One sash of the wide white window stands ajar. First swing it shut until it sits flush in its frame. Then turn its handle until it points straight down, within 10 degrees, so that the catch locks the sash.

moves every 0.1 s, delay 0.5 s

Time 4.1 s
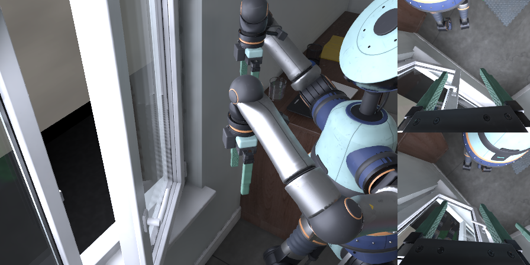C538 R535654483500600501519501402080e547628546 L525669416500600500518500402080e561641363

hold
R500501500 L500501500
R500505500e500505500 L500505500e500505500
R500510500e500511500 L500511500e500511500
R500515500e500516500 L500515500e500516500
R500519500e500519500 L500519500e500519500
R500524500e500522501 L500523500e500522499
R500526500e499523502 L500526500e500524498
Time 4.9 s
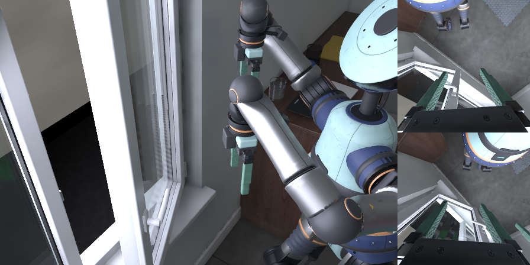C538 R535654483500600501519501402080e547628546 L525669416500600500518500402080e561641363

R500523500e499521501 L500523500e500522499
R500520500e500520500 L500520500e500520500
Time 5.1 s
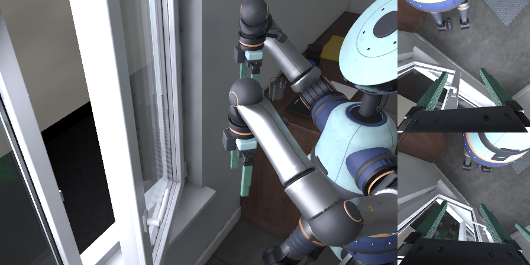C538 R535656483500600501519501402080e547630546 L525671416500600500518500402080e561643363

R500519500e500520500 L500519500e500519500
R500520500e500520500 L500520500e500520500
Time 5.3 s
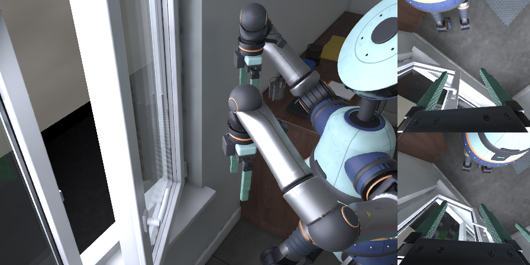C538 R535661483500600501519501402080e547634546 L525675416500600500518500402080e561647363

R500519500e500520500 L500519500e500519500
R500521500e500520500 L500521500e500520500
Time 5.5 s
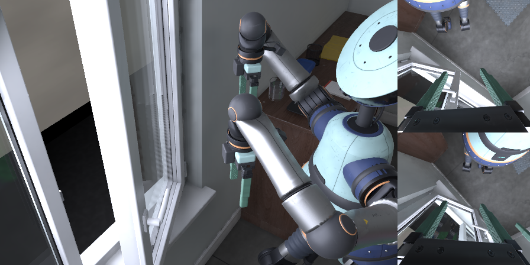C538 R535666483500600501519501402080e547639546 L525681416500600500518500402080e561652362

R500520500e500520500 L500519500e500520500
R500520500e500520500 L500520500e500520500
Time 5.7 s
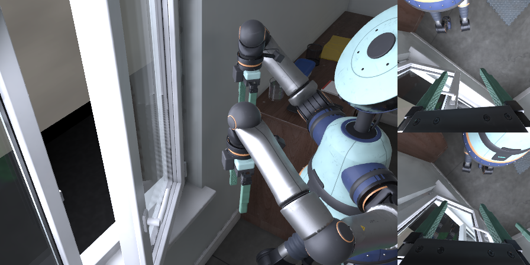C538 R535671483500600501519501402080e546643546 L525685416500600500518500402080e561657362

R500519500e500520500 L500520500e500520500
R500518500e500519499 L500519500e500519500
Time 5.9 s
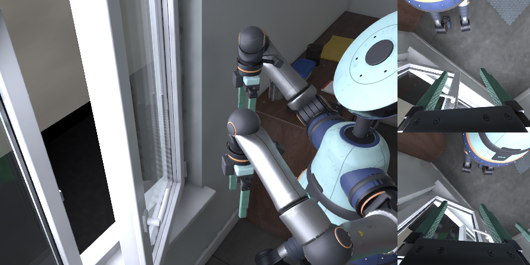C538 R535675483500600501519501402080e546648546 L525690416500600500518500402080e561661362

R500519500e500519500 L500519500e500520500
R500519500e500519500 L500519500e500519500
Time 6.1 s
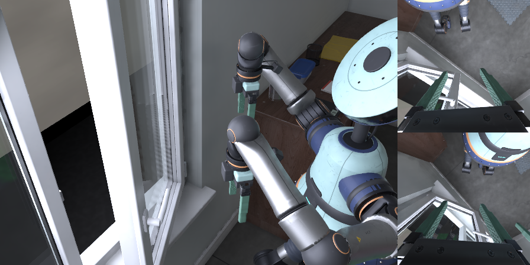C538 R535681483500600501519501402080e546654547 L525695416500600500518500402080e561668362

R500520500e500520500 L500520500e500519500
R500519500e500520500 L500519500e500519500
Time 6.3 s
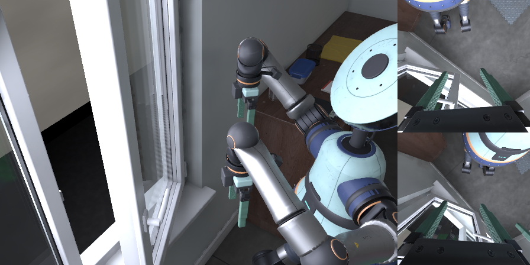C538 R535684483500600501519501402080e546657547 L525699416500600500518500402080e561670362

R500520500e500520500 L500519500e500520500
R500520500e500519500 L500519500e500520500
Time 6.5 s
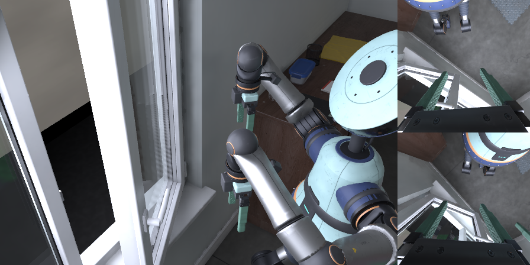C538 R535688483500600501519501402080e546661546 L525703416500600500518500402080e561674362

R500519500e500519500 L500519500e500520500
R500519500e500519500 L500519500e500519500
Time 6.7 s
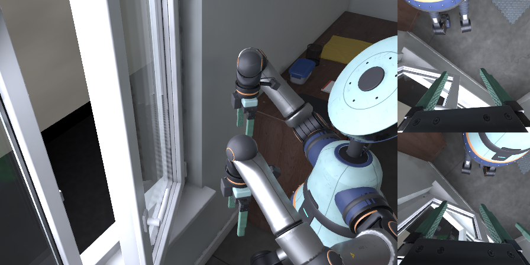C538 R535693483500600501519501402080e546665547 L525707416500600500518500402080e561679362

R500518500e500519500 L500518500e500518500
R500517500e501518499 L500518500e500518501
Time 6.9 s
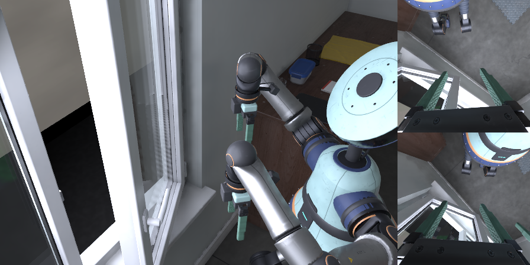C538 R535698483500600501519501402080e546672547 L525712416500600500518500402080e561685362

R500514500e502517498 L500514500e501517502
R500509500e501512498 L500509500e501512502
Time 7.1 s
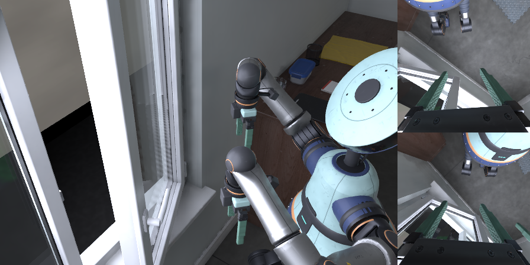C538 R535702483500600501519501402080e546676547 L525717416500600500518500402080e561689362

R500504500
hold
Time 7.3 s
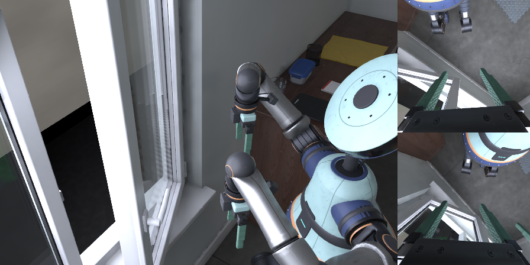C538 R535705483500600501519501402080e546678547 L525720416500600500518500402080e561691362

L500501500
hold
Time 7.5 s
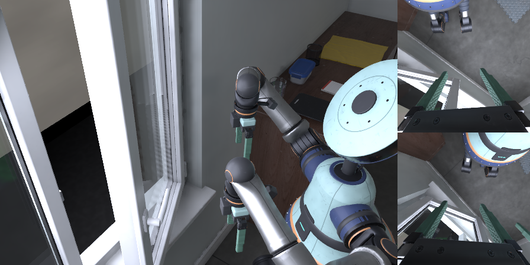C538 R535709483500600501519501402080e546682546 L525724416500600500518500402080e561695362

hold
R495504494500498505500e503496498
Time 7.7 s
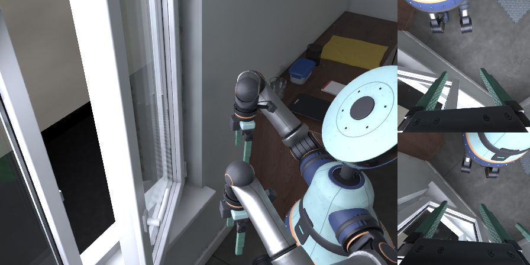C538 R535711483500600501519501402080e547685546 L525726416500600500518500402080e561698363

R490509488501497510500e507491496
R485513483502495513500e510487494
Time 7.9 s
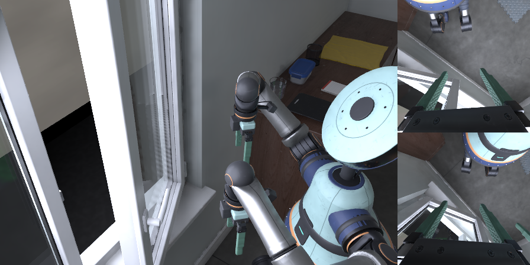C538 R535711483500600501519501402080e547685546 L525726416500600500518500402080e561698363

R481515480502494516500e508487491
R479514479503494518500
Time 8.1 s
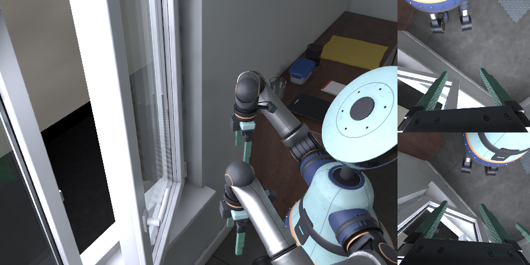C538 R535712483500600501519501402080e547685546 L525726416500600500518500402080e561698363

R479513480504493518500
R479512482505493517500
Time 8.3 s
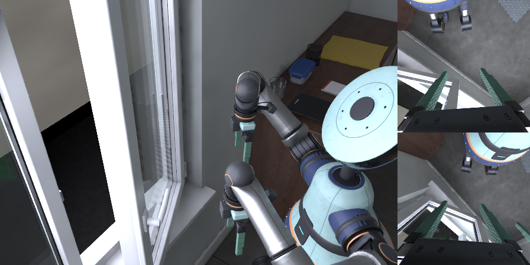C538 R534712482497600501520501402080e547684546 L525726416500600500518500402080e561698363

R479509484506493517500
R479507485507493517500
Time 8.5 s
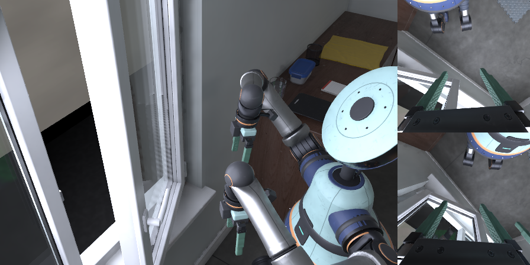C538 R531715479488599502523505403080e549682544 L525726416500600500518500402080e561698363

R479506487508494516500e501492481
R480504489509494515500
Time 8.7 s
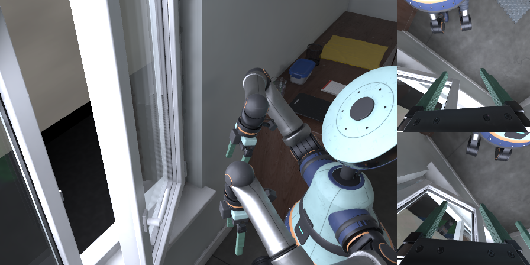C538 R526718474475597503527510404080e550680541 L525726416500600500518500402080e561698363

R480502490510493515500
R480501491511493514500
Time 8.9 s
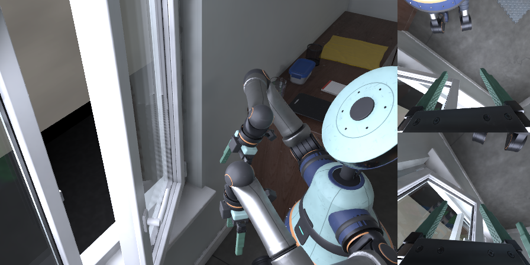C538 R522721470462593505530518406080e549679538 L525726416500600500518500402080e561698363

R479500492511494514480
R479499493512493514500
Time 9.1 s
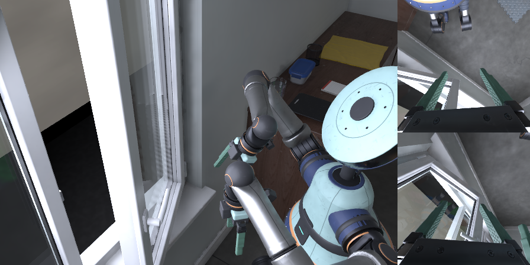C538 R517722467450586508532527409080e548678534 L525726416500600500518500402080e561698363

R480498493512492513500
R480497494511492512500
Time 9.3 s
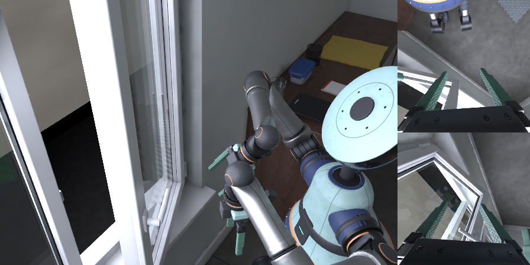C538 R513723464441580511533536413080e549676530 L525726416500600500518500402080e561698363

R479497495512492513500
R479497495512492512500
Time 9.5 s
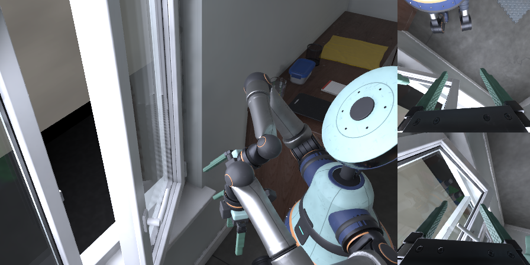C538 R508724462432572514533547418080e548675526 L525726416500600500518500402080e561698363

R480496494512491511500
R480496493513491510500
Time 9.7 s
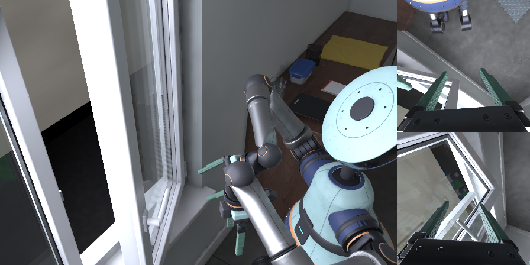C538 R504724461424563517531558424068e548675522 L525726416500600500518500402080e561698363

R480495493513490510500
R480495491513490510500e501499495
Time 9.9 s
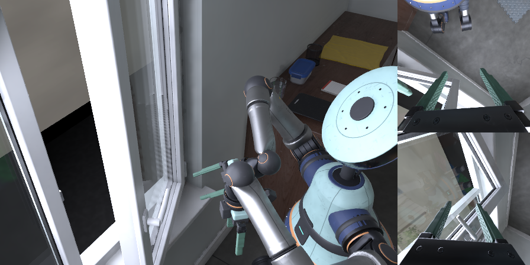C538 R499723459418554517530567432060e548674520 L525726416500600500518500402080e561698363

R480495491514490509500e501499494
R480495489514489508500
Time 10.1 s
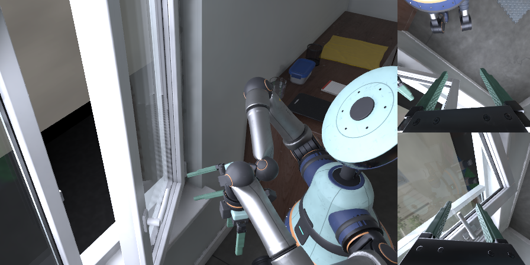C538 R494722458412544516527575440060e547674518 L525726416500600500518500402080e561698363

R481497489514489507500
R482499488515489506500
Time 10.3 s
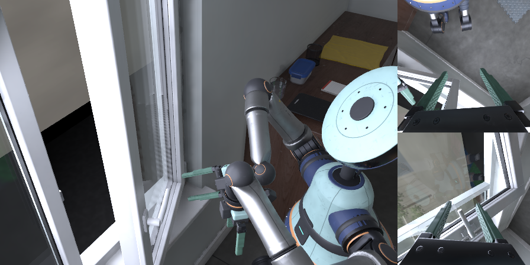C538 R490721457408536514525583449060e547675516 L525726416500600500518500402080e561698363

R483500487515490505500
R487501490511492503500
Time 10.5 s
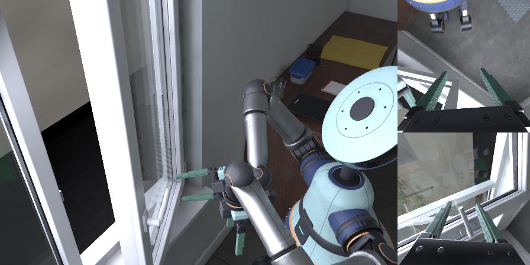C538 R486720455405528510522589460060e547675515 L525726416500600500518500402080e561698363

R491501493508494502500
R495501497
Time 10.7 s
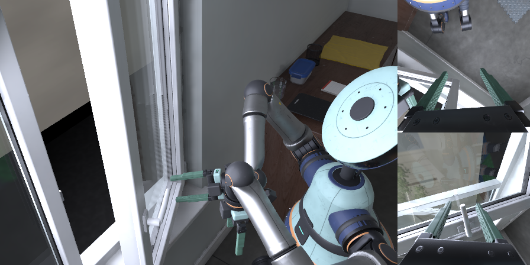C538 R481719452402522505519594471060e547675514 L525726416500600500518500402080e561698363

hold
R500500500500499500500
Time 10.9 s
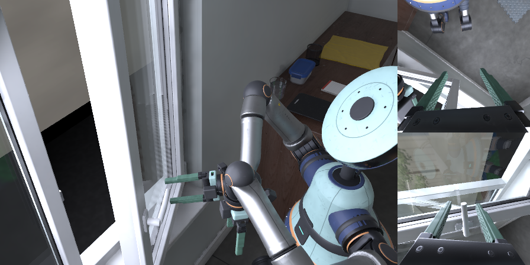C538 R477719450401517499517597484060e546675514 L525726416500600500518500402080e561698363

hold
hold
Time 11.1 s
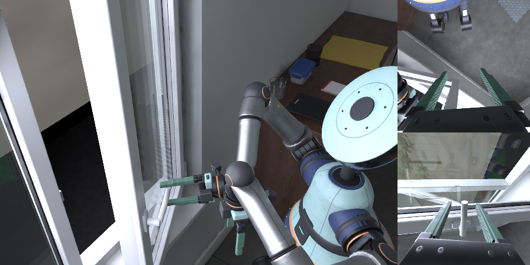C538 R474719447401514494515599494060e546676513 L525726416500600500518500402080e561698363

R501500500500500500480
R501501500500500500460
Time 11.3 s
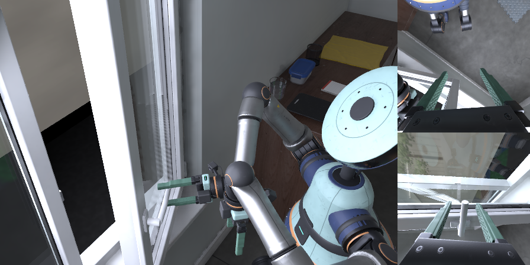C538 R473719446401514492514599498060e546676513 L525726416500600500518500402080e561698363

R500501500500500500460
R500501500500500500460
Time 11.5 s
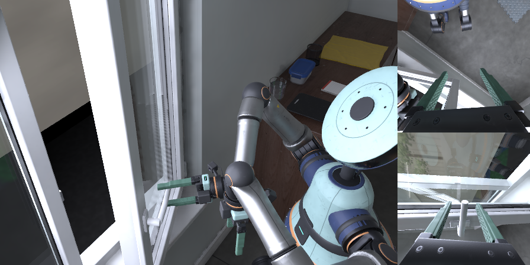C538 R473719446401514492514599498060e546676513 L525726416500600500518500402080e561698363

R500500500500500500460
hold
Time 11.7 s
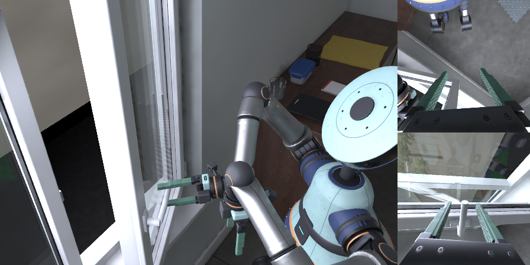C538 R473719446401514491514599498060e546676513 L525726416500600500518500402080e561698363

hold
hold
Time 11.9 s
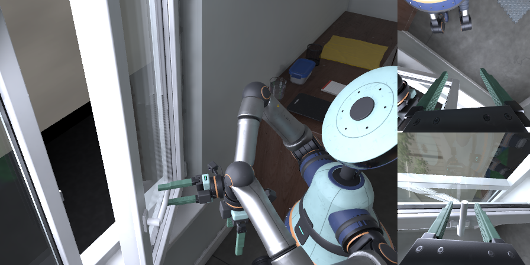C538 R473719446401514491514599498048e546676513 L525726416500600500518500402080e561698363

hold
R499500500500501500500
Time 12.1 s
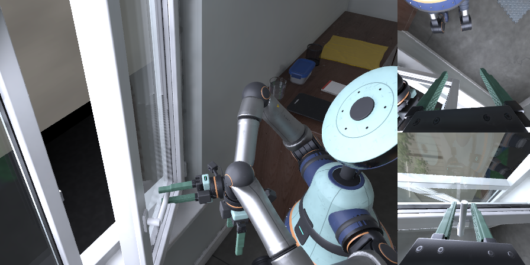C538 R473720446401514491514599498030e546676513 L525726416500600500518500402080e561698363

R493500501500502500500
R484500502500504500500
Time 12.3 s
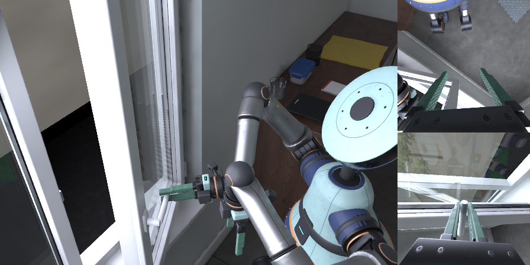C538 R473720446401514491514599498016e546676513 L525726416500600500518500402080e561698363

R471500505500507500500
R462500507500510500500
R456500511500511500500
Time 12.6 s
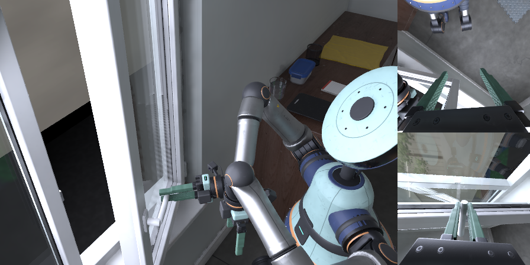C538 R473720446401514491514599498016e546676513 L525726416500600500518500402080e561698363

R454500513500512500500
R454500516500512500500
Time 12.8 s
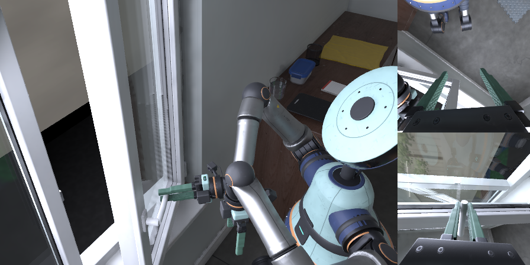C538 R471720447401514494514599498016e545677512 L525726416500600500518500402080e561698363

R455500518500512501500
R460500518500511501500
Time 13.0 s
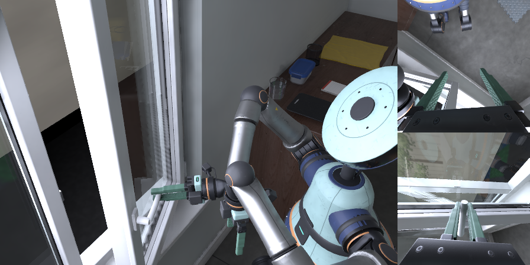C538 R465720448401514499514599497016e544678511 L525726416500600500518500402080e561698363

R467500517500509500500
R476500514500507500500
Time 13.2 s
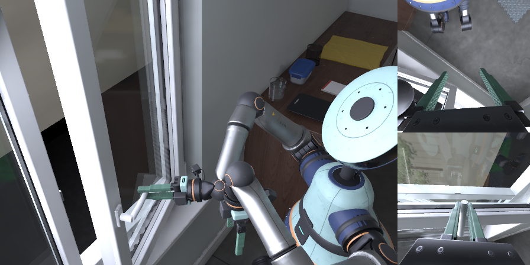C538 R455720450401514508514599496016e541681507 L525726416500600500518500402080e561698363

R482500511500506500500
R488500508500504501500
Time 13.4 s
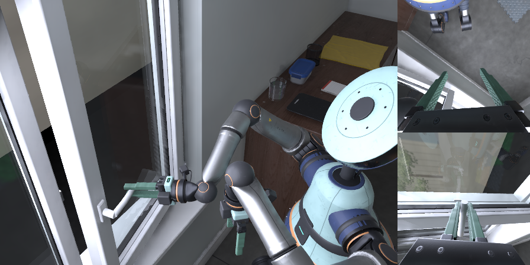C538 R445720453403514517513599494016e538685503 L525726416500600500518500402080e561698363

R492500506500503501500e496510499
R495500505e495508501
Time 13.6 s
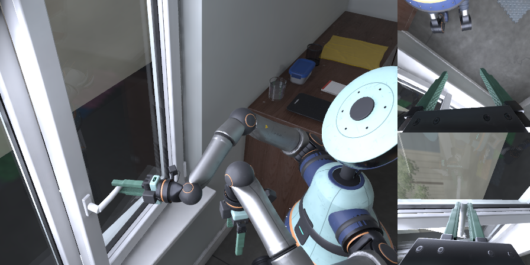C538 R436720457404514525513599493016e535690499 L525726416500600500518500402080e561698363

R495500504500502500500e496508501
R495500504
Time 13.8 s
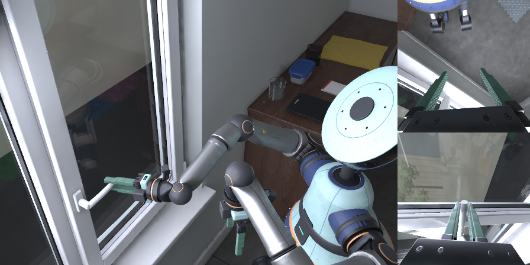C538 R431720459406514530513599493016e533694496 L525726416500600500518500402080e561698363

R494500505
hold
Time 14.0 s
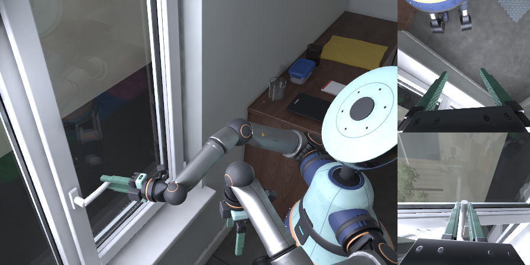C538 R428720461407514533512599492016e532697495 L525726416500600500518500402080e561698363

hold
R496508504499501501500
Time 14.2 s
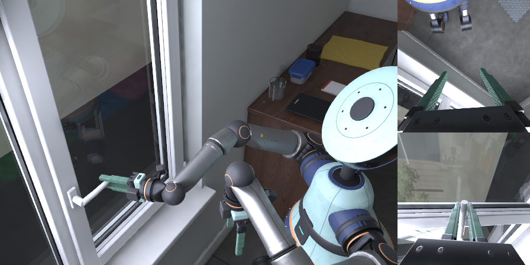C538 R428720461407514534512599492016e531699495 L525726416500600500518500402080e561698363

R497517503497501502500
R497527502491501504500
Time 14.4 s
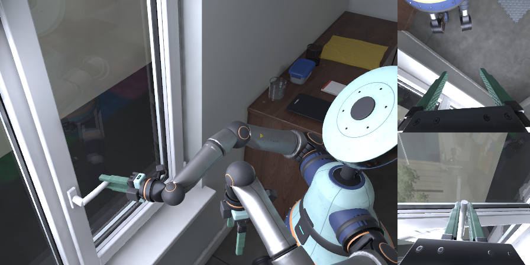C538 R428720461407514534512599492016e530700495 L525726416500600500518500402080e561698363

R497536500485502506500
R496537498483502506500
R495536496482501505500
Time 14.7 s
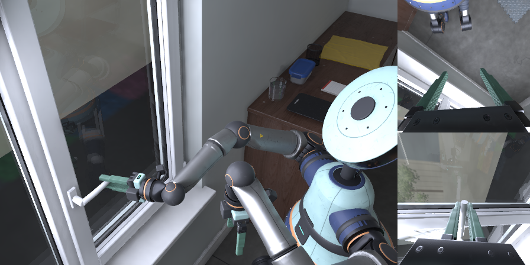C538 R428720461407514534512599492016e530700495 L525726416500600500518500402080e561698363

R494535495482501504500
R494534493482500503500
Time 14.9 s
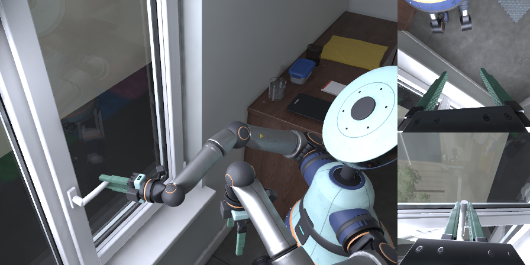C538 R428720461407511534509599492017e530700495 L525726416500600500518500402080e561698363

R493533491482500503500
R492532490481499503500
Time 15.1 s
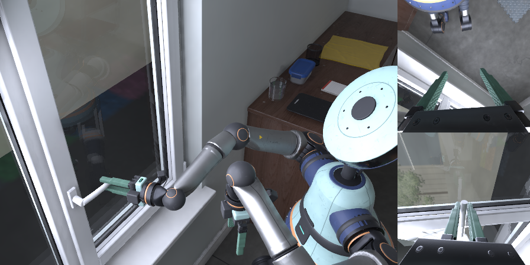C538 R428723461406508534501598482017e529702494 L525726416500600500518500402080e561698363

R492530488481497502500
R491529486481496502500
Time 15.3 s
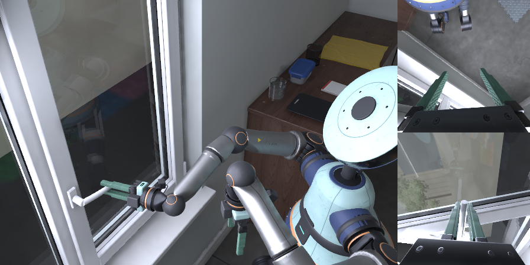C538 R427727460406505534493594467016e528707493 L525726416500600500518500402080e561698363

R490527485481496502500
R489525483481495503500
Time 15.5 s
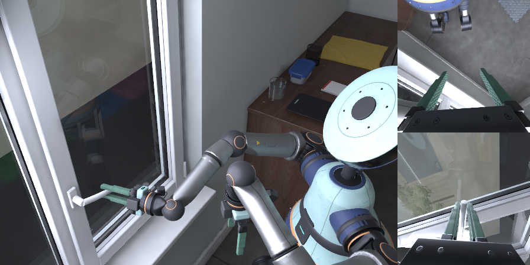C538 R426730459406504534488589455017e527710491 L525726416500600500518500402080e561698363

R489522482481494503500
R489520480481493503500
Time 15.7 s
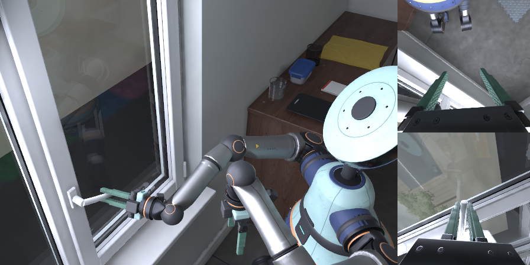C538 R426732458406504534484584447017e527712491 L525726416500600500518500402080e561698363

R488518479481492503500
R488516478482491504500
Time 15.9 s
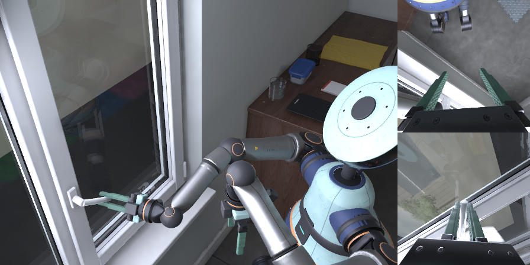C538 R425735457406505533482576437017e526714490 L525726416500600500518500402080e561698363

R488513477482490504500
R489510476482489504500
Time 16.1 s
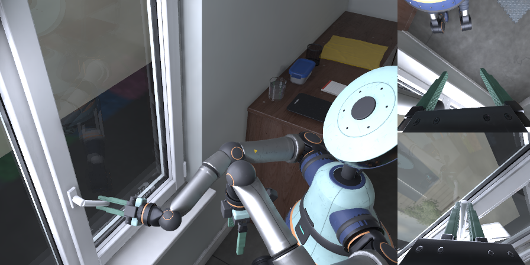C538 R423737455405505531480566428017e526717489 L525726416500600500518500402080e561698363

R489507476483489505500
R490505475483488506500
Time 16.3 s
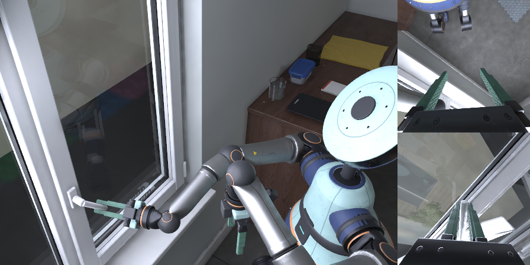C538 R422740453404505528480555419017e526720488 L525726416500600500518500402080e561698363

R490502474484487506500
R491500474485487506500
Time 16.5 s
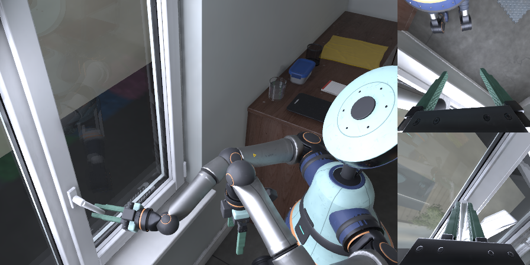C538 R420741450403505523481544412017e526722487 L525726416500600500518500402080e561698363

R492498477487489505500
R495497479490491504500
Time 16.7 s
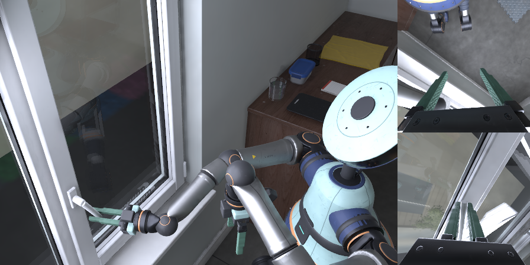C538 R418743447402504517485533407017e526724487 L525726416500600500518500402080e561698363

R496496482493492504500
R498496484
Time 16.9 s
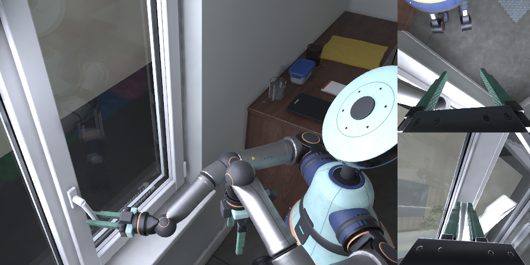C538 R416744444400500509491518402017e526727487 L525726416500600500518500402080e561698363

R499496486498495501500
hold
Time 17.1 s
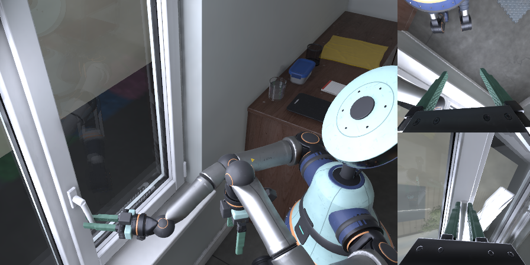C538 R415744442400497504496510401017e526728486 L525726416500600500518500402080e561698363

hold
hold
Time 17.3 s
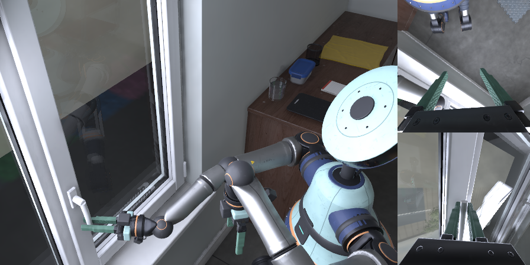C538 R414744440400495500500503400017e526730485 L525726416500600500518500402080e561698363

R501498495500499500515
R501500501500500500523
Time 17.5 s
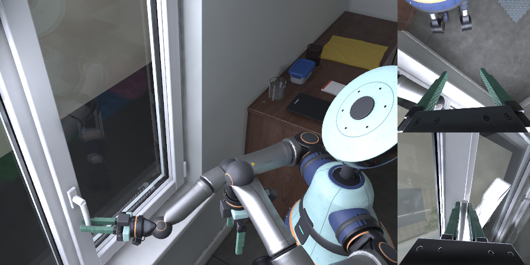C538 R413744439400493498502500400016e526731485 L525726416500600500518500402080e561698363

R501501505
R500501504
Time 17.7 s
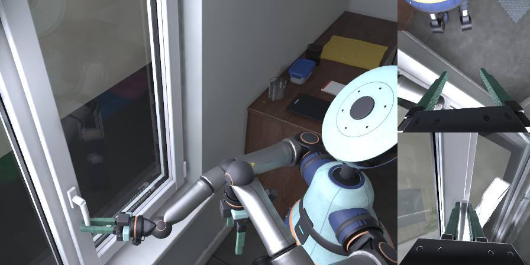C538 R413744439400493497503499400016e526731485 L525726416500600500518500402080e561698363

hold
R502500500
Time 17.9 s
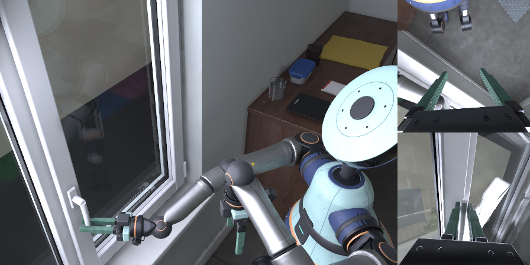C538 R413744439400493497503499400017e526731485 L525726416500600500518500402080e561698363

R509501500
R518501500
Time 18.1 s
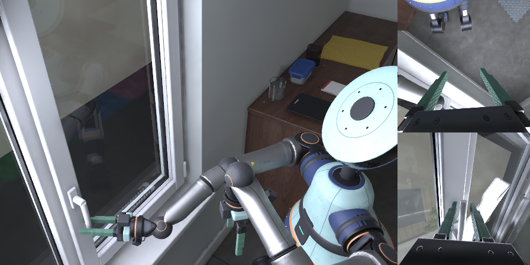C538 R413744439400493497503499400036e526730485 L525726416500600500518500402080e561698363

R530502501
R540503501
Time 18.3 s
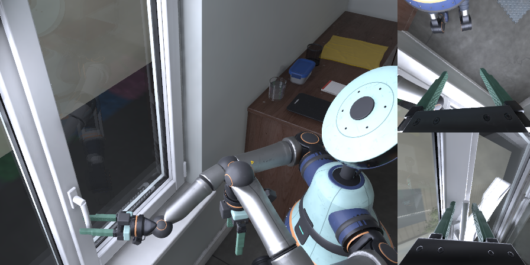C538 R413744439400493497503499400039e526730486 L525726416500600500518500402080e561698363

R548504501
R549504501
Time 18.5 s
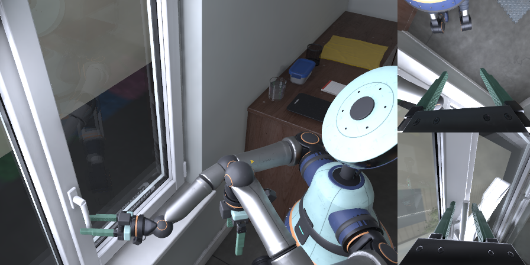C538 R414744439400493497503499400039e525729487 L525726416500600500518500402080e561698363

R542503501e503482506
R533502501
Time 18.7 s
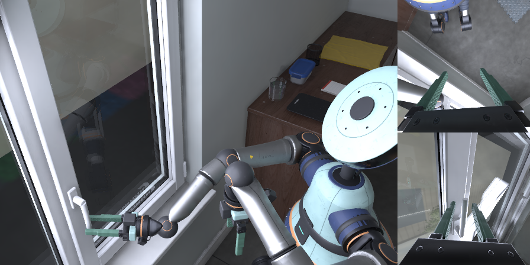C538 R421744439400493497503499400039e524722492 L525726416500600500518500402080e561698363

R518501500
R506501500
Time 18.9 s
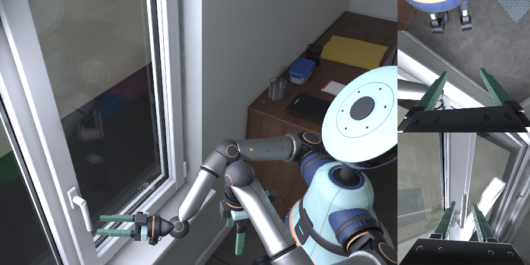C538 R429745440400493497503499400039e524719495 L525726416500600500518500402080e561698363

hold
R500500500
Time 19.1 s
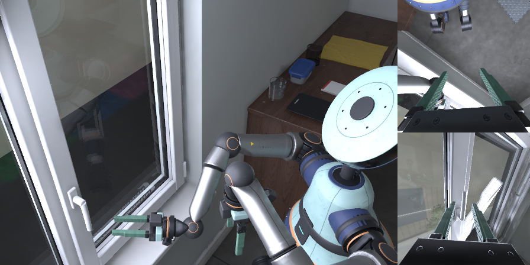C538 R439746440400493497504500400039e524714498 L525726416500600500518500402080e561698363

hold
hold
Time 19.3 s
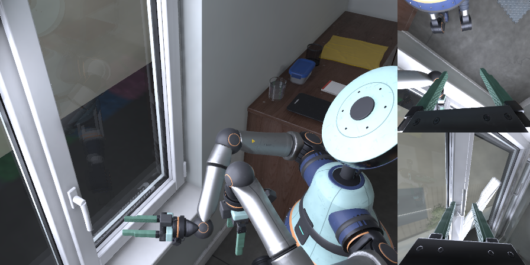C538 R445746440400493497503500400039e525710499 L525726416500600500518500402080e561698363

hold
hold
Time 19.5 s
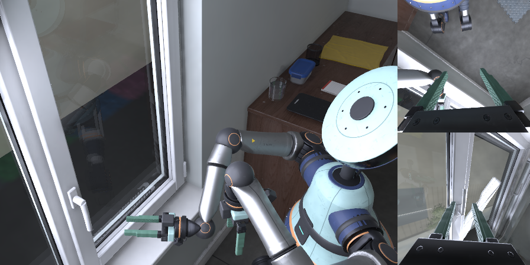C538 R446746440400493497503500400039e525710499 L525726416500600500518500402080e561698363

hold
hold
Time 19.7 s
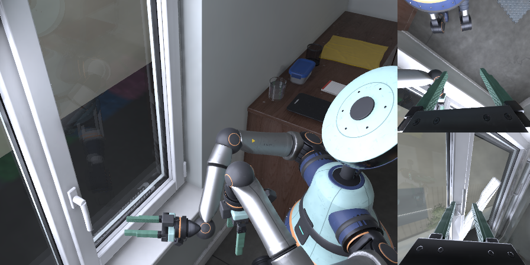C538 R446746440400493497503500400039e525710499 L525726416500600500518500402080e561698363

hold
hold
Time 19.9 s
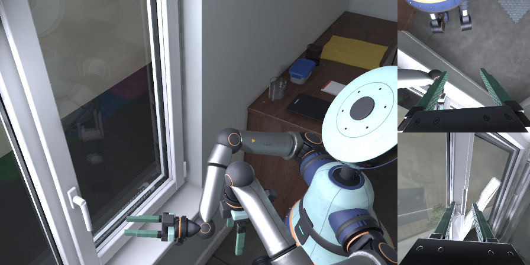C538 R446746440400493497503500400039e525710499 L525726416500600500518500402080e561698363

hold
hold
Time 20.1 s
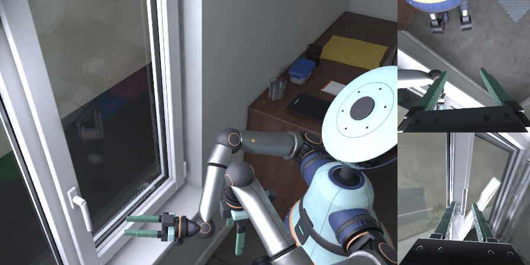C538 R446746440400493497503500400039e525710499 L525726416500600500518500402080e561698363

hold
hold
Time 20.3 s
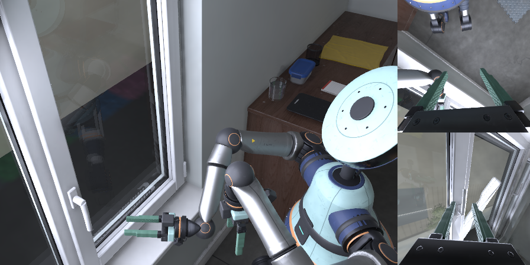C538 R446746440400493497503500400039e525710499 L525726416500600500518500402080e561698363

done
